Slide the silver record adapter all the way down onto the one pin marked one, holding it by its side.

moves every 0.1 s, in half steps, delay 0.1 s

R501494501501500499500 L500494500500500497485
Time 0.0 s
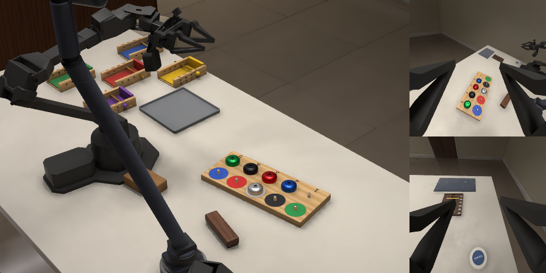C535 R599723440572546553560497420066 L494689611590526464469479407066

L507496493501500501500
L517502481504502504500
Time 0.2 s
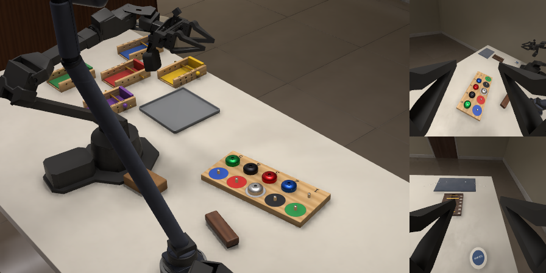C535 R599723440572546553560497420066 L494690611590526464469479407054

L530516463509504511500
L542530444516508515500
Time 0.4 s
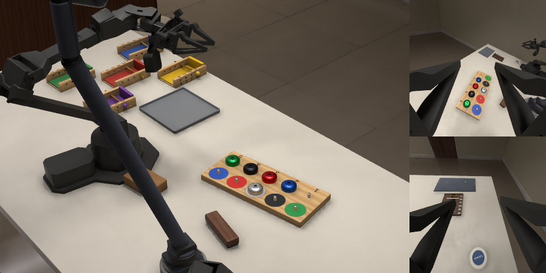C535 R599723440572546553560497420066 L496691609589529465470479407051

L551548428521512521500
L557564415527518524500
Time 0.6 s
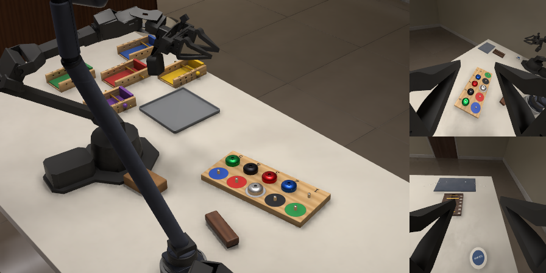C535 R599723440572546553560497420066 L499695604586537464469481407051

L560580409528520525500
L558592407530522527500
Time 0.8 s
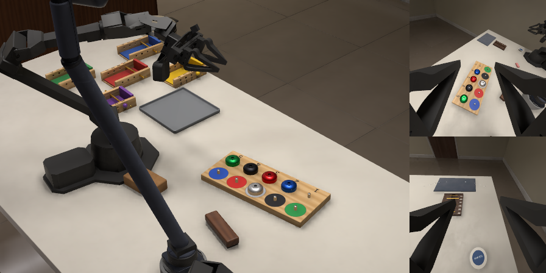C535 R599723440572546553560497420066 L503702598581546463467484407051

L556600410531522528500
L553606416531522528500
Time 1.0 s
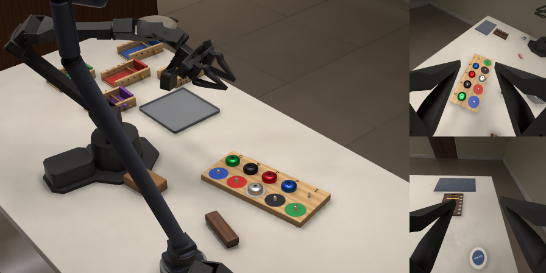C535 R599723440572546553560497420066 L507711591574556463463488408051

L552610423530522529500
L550614429530520529500
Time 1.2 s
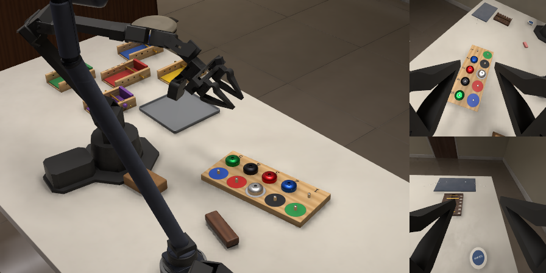C535 R599723440572546553560497420066 L511720585566565464459492409051

L543618434529520531500
L536622438529520531500
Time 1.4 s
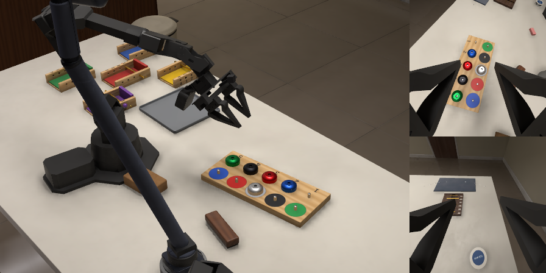C535 R599723440572546553560497420066 L514730581558574466455495411051

L531616447526518528500
L527604457523516526500
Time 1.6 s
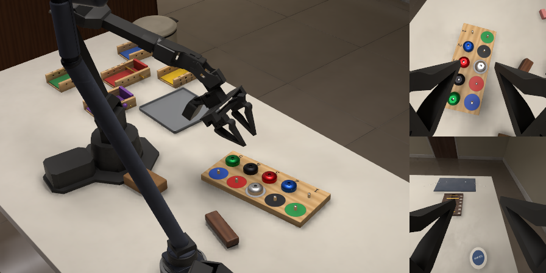C535 R599723440572546553560497420066 L516740577549581469450497413051

L522586469515512519500
L514570478
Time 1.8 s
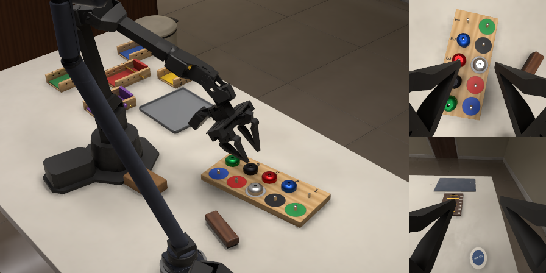C535 R599723440572546553560497420066 L517748574542586472448498415051

L509554484504504504500
L509538487
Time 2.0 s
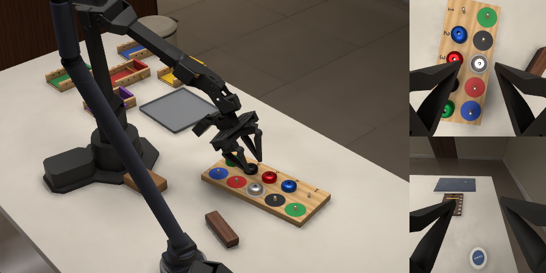C535 R599723440572546553560497420066 L518753573540588473446498416051

L505526491
L501518496
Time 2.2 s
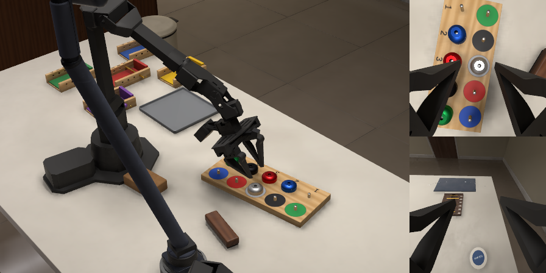C535 R599723440572546553560497420066 L519755572540588473446499416051

hold
L500504497
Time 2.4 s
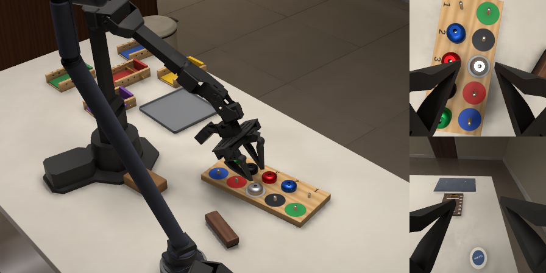C535 R599723440572546553560497420066 L519756572540588473446499416051

hold
hold
L497516495498502496500
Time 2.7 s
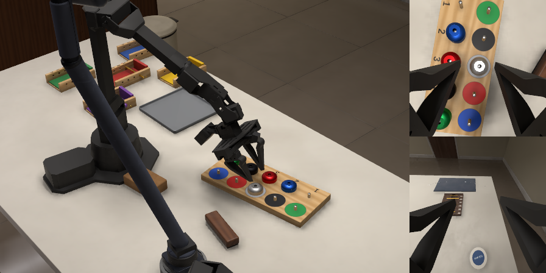C535 R599723440572546553560497420066 L519756572540588473446499416051

L493530493
L493542493498504493500
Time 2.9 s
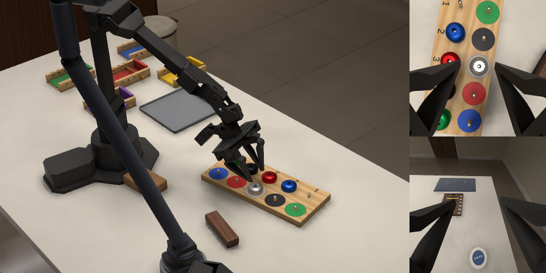C535 R599723440572546553560497420066 L518758572541587473446499416051

L493546496
L497540497
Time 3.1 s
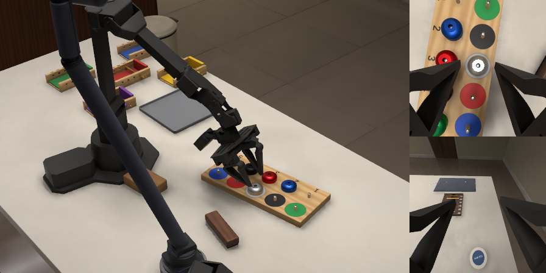C535 R599723440572546553560497420066 L518760572542587472445499417051

L499532499
L500520497
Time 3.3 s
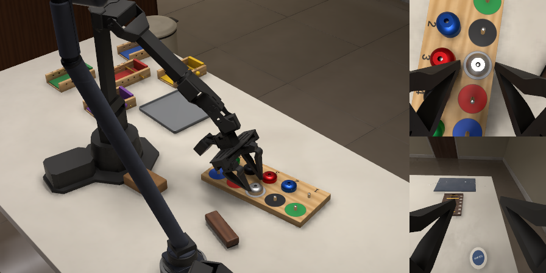C535 R599723440572546553560497420066 L518764572542586472445500417051

L499512499
hold
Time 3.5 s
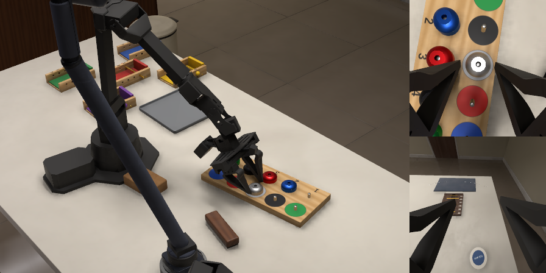C535 R599723440572546553560497420066 L518765572542586472445500417051

L499504499
hold
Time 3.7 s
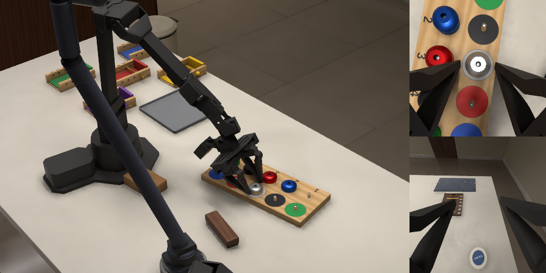C535 R599723440572546553560497420066 L518766572542586472445500417051

hold
L500500497499500499460
L500500497499500499460
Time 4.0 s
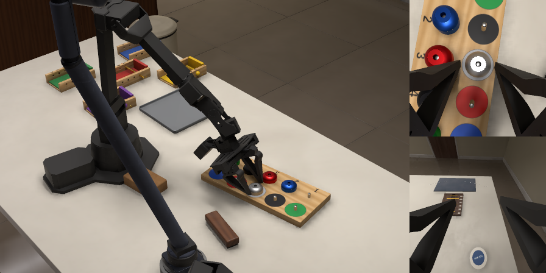C535 R599723440572546553560497420066 L518766572542586472445500417051

L499500499499500499460
L499500499500500500460
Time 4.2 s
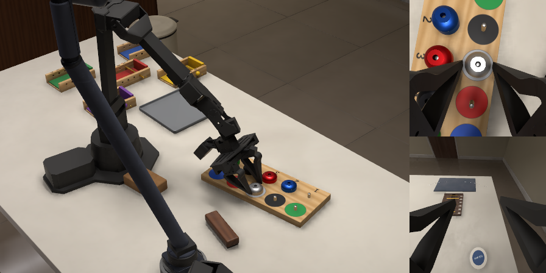C535 R599723440572546553560497420066 L518766571542586471445499417038

hold
hold
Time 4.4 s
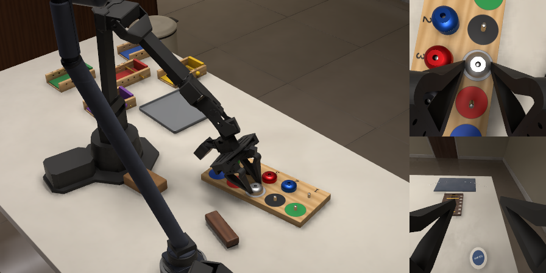C535 R599723440572546553560497420066 L518766571542586471445499417037

hold
hold
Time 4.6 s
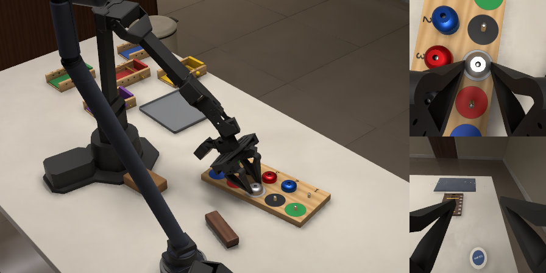C535 R599723440572546553560497420066 L518766571543586471445499417037

L507476493497500495500
L513452488495502490500
L516436488
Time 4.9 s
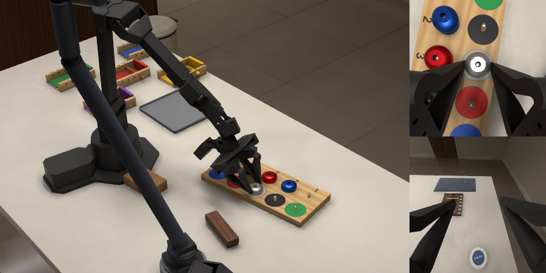C535 R599723440572546553560497420066 L518766571542586472445499416037

L519422488
L530426487495500493500
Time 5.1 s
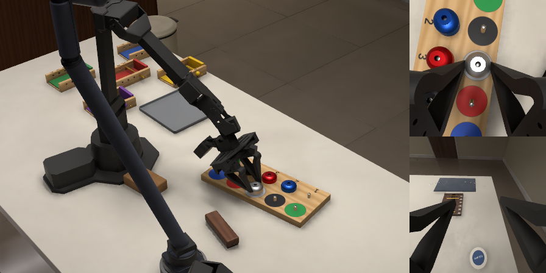C535 R599723440572546553560497420066 L518763571542586471445499417037

L547436486498500496500
L577444480498502496500
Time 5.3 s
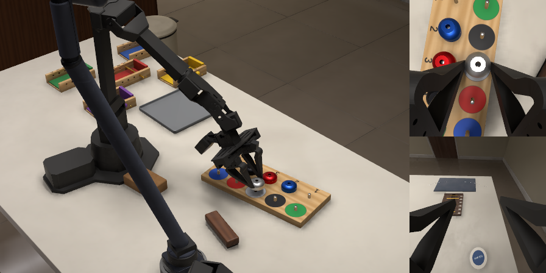C535 R599723440572546553560497420066 L520759570542586471445499417037

L604450477
L619470472
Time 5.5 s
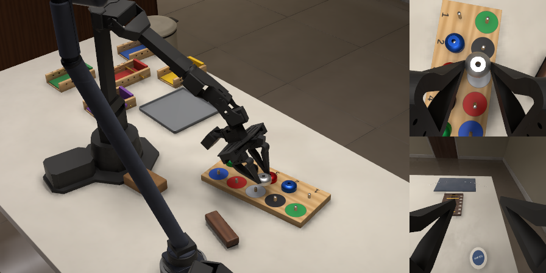C535 R599723440572546553560497420066 L526756569542586470444499417037

L622482472499502499500
L612494474
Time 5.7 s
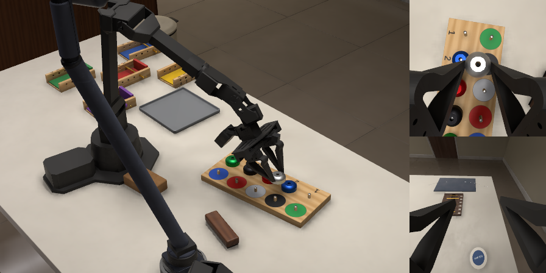C535 R599723440572546553560497420066 L533755567542586470444499417037

L598502477
L578508481498500496500
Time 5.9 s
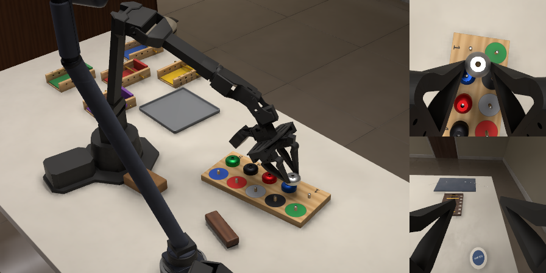C535 R599723440572546553560497420066 L543755565542586470443499418037

L557514487
L535518494
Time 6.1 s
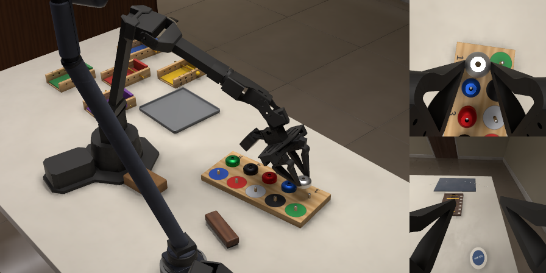C535 R599723440572546553560497420066 L547757564542586470443499418037

L518518498499500499500
L511512499
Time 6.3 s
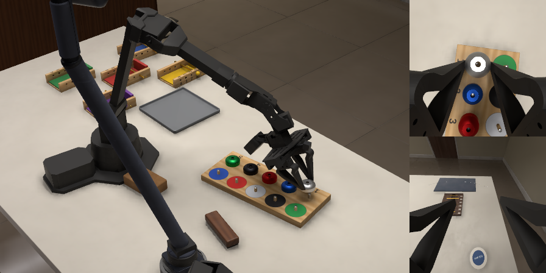C535 R599723440572546553560497420066 L548760564541586470443499418037

hold
L508496500498498496500
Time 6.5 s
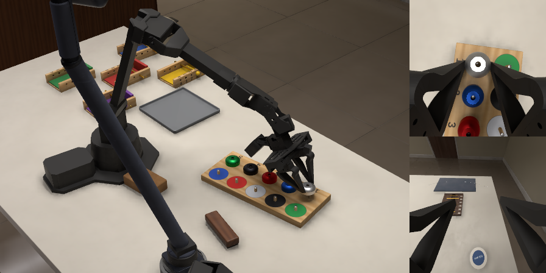C535 R599723440572546553560497420066 L548761564541586470443498418037

L508492500
hold
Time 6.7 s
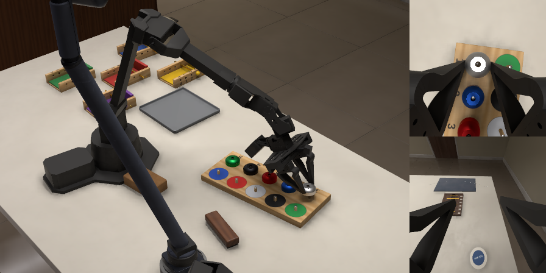C535 R599723440572546553560497420066 L548761564541586470443499418037

hold
L514490496498500496500
L518488495497500495500
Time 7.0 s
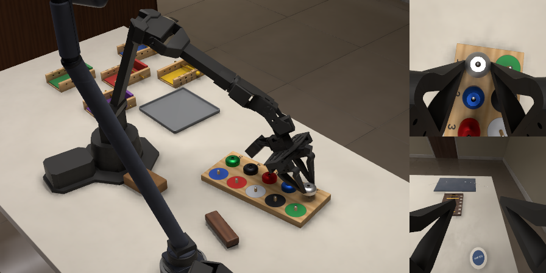C535 R599723440572546553560497420066 L549761564541586470443499418037

L515494495498500496500
L510500498
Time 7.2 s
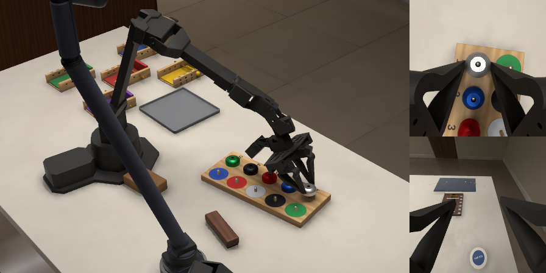C535 R599723440572546553560497420066 L549762564541586470443499418037

L507506498
L507506498
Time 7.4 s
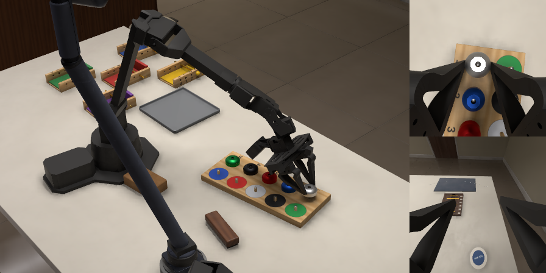C535 R599723440572546553560497420066 L549762563541586470443499418037

L503506500
L503504500500500500500
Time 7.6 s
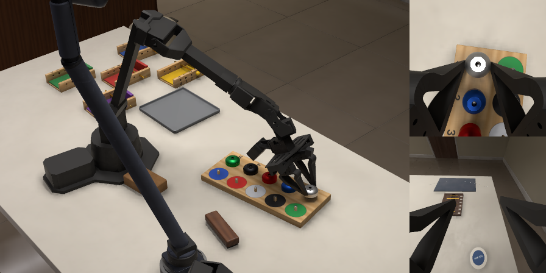C535 R599723440572546553560497420066 L550763563542585469443499418037

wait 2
L510470498497500495500
L515440495497500489500
L515430495498502487500
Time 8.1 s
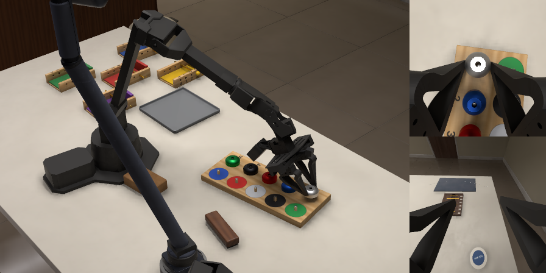C535 R599723440572546553560497420066 L550763563543585469443499418037

L514426494498506487500
L510432495498506487500
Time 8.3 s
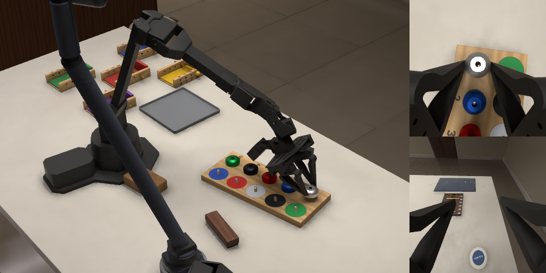C535 R599723440572546553560497420066 L550762564542586470442500418037

L504446496498504490500
L503470497497502495500
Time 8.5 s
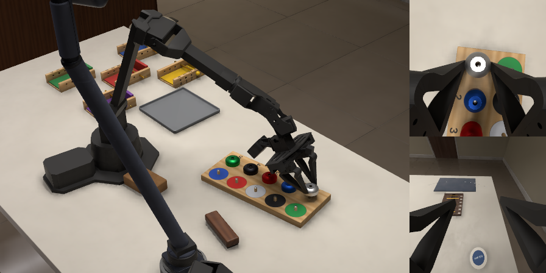C535 R599723440572546553560497420066 L550761563542586470441500419037

L501492499497500497500
L501496499499500499500
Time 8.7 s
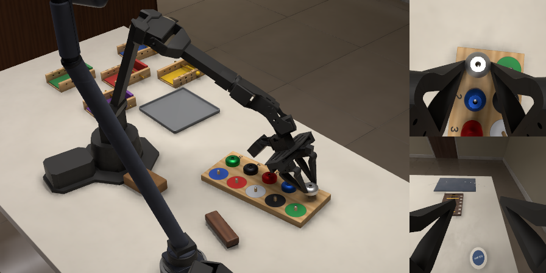C535 R599723440572546553560497420066 L550761563542585469440500420037

L503500500
hold
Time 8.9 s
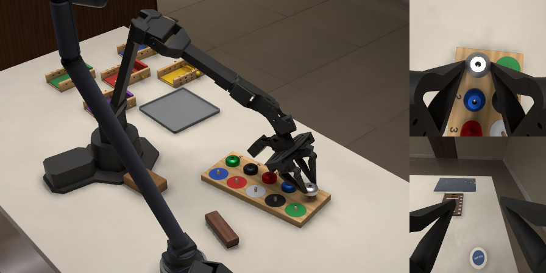C535 R599723440572546553560497420066 L549761563542585469440500420037

L503498500
hold
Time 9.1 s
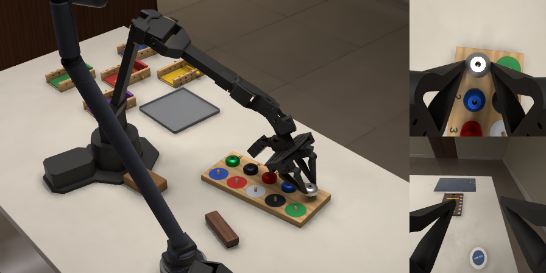C535 R599723440572546553560497420066 L549761563541586469440500420037

hold
L501498501
L500502500
L499506501
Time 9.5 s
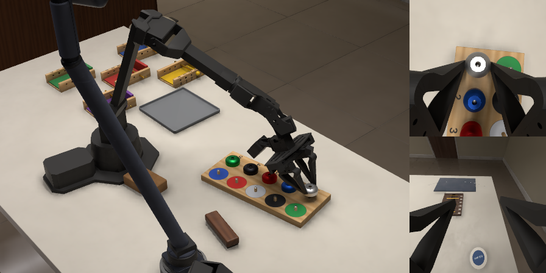C535 R599723440572546553560497420066 L549762563542586469440500420037

L500510500
L501510501
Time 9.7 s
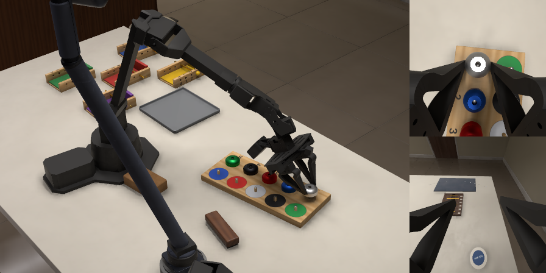C535 R599723440572546553560497420066 L549762563542585469440500420037

L501510501
L501508501
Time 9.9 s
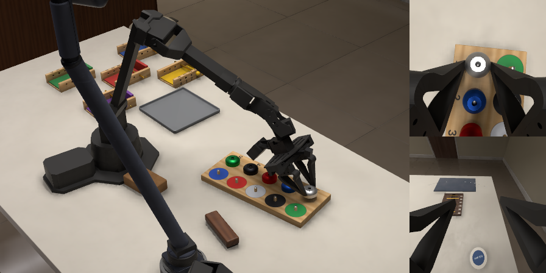C535 R599723440572546553560497420066 L549763563542585469440500420037

hold
hold
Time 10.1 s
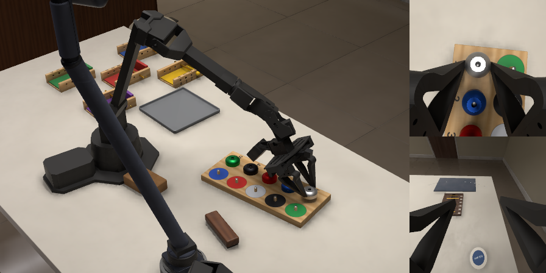C535 R599723440572546553560497420066 L549764563542585469440500420037

hold
L501502501
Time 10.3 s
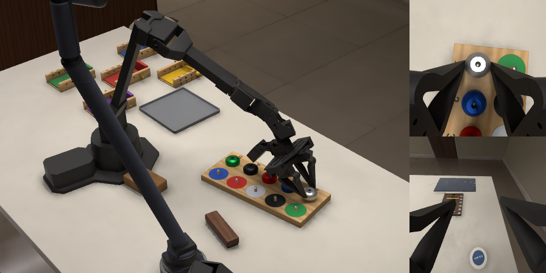C535 R599723440572546553560497420066 L549764563542585469440500420037

L500506500
L500514500
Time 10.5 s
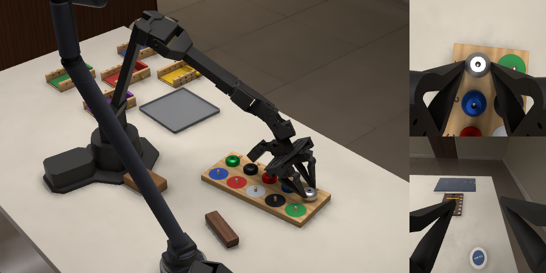C535 R599723440572546553560497420066 L549765563542585469441500420037

L500518500500500497500
L500510500
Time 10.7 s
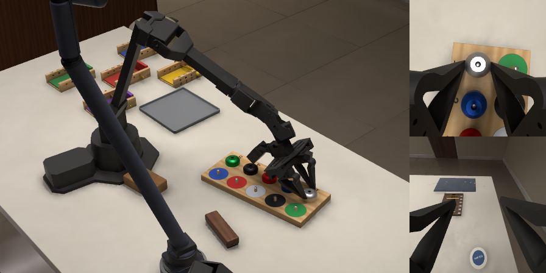C535 R599723440572546553560497420066 L549766563542585469441500420037

L500502500
L499500501
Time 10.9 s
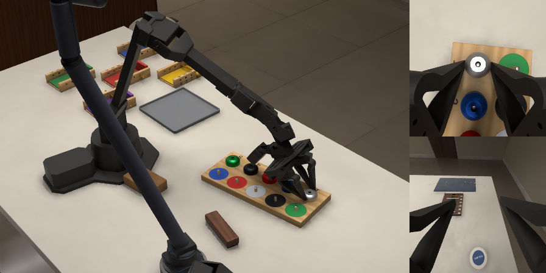C535 R599723440572546553560497420066 L549766563543585469441500420037

hold
hold
L499500501500500500514
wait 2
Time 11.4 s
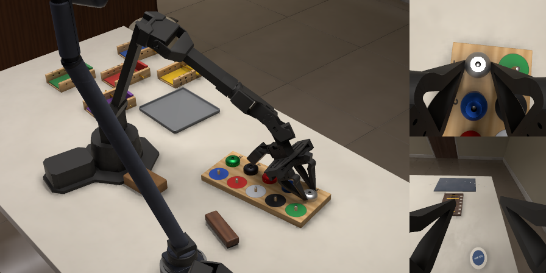C535 R599723440572546553560497420066 L549766563543585469441500420042

hold
L503476500498500496500
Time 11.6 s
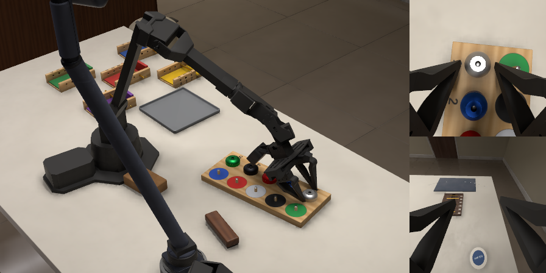C535 R599723440572546553560497420066 L549766563543585469441500420051

L508440500497500492500
L507404501495500488500
L503374505
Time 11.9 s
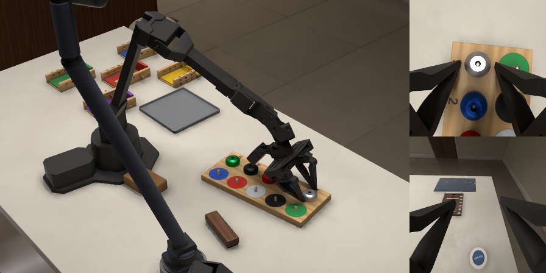C535 R599723440572546553560497420066 L549766563542585469440500420051

L496356510
L483362517497498489500
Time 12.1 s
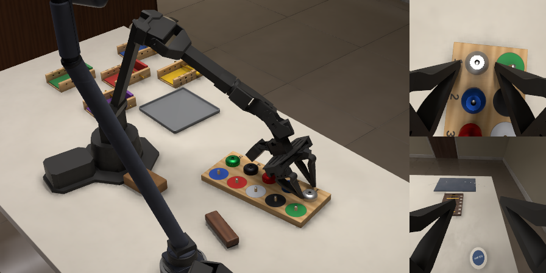C535 R599723440572546553560497420066 L548760564543585469440500420051

L476376521497500492500
L474396520498500493500
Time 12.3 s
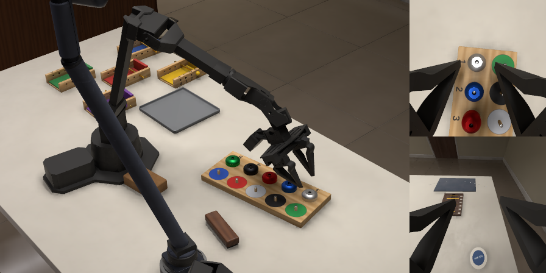C535 R599723440572546553560497420066 L547752565544584468441501419051

L478418518
L485436514
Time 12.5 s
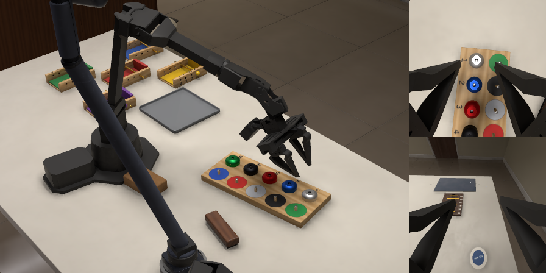C535 R599723440572546553560497420066 L545748566543584468440501420051

L492448509
hold
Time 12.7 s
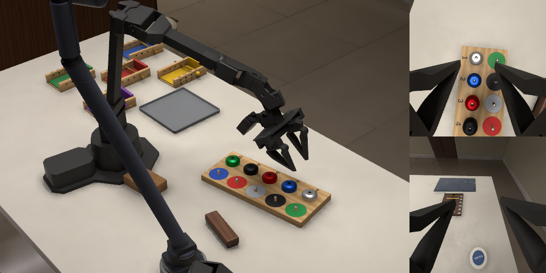C535 R599723440572546553560497420066 L544745567543585469440501420051

L499460504
hold
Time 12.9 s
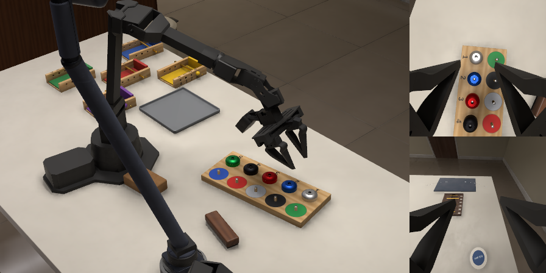C535 R599723440572546553560497420066 L543744567543585469440501420051

hold
hold
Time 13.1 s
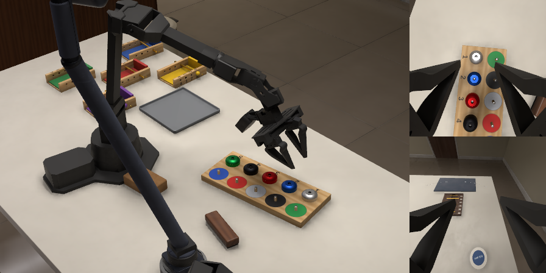C535 R599723440572546553560497420066 L543744567543585469440501420051

hold
hold
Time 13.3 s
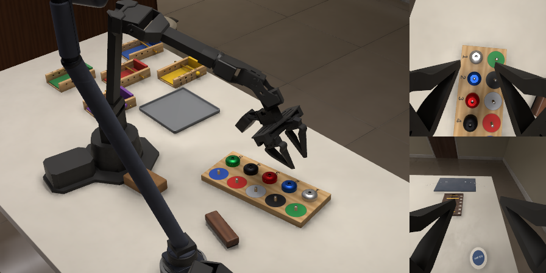C535 R599723440572546553561497420066 L543744567543585469440501420051

hold
hold
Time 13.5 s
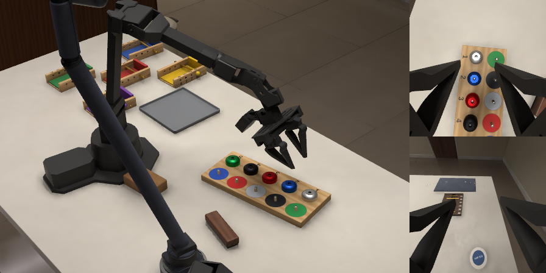C535 R599723440572546553561497420066 L543744567543585469440501420051

hold
hold
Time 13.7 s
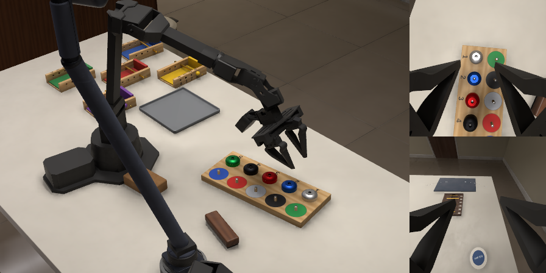C535 R599723440572546553561497420066 L543744567543585469440501420051

done
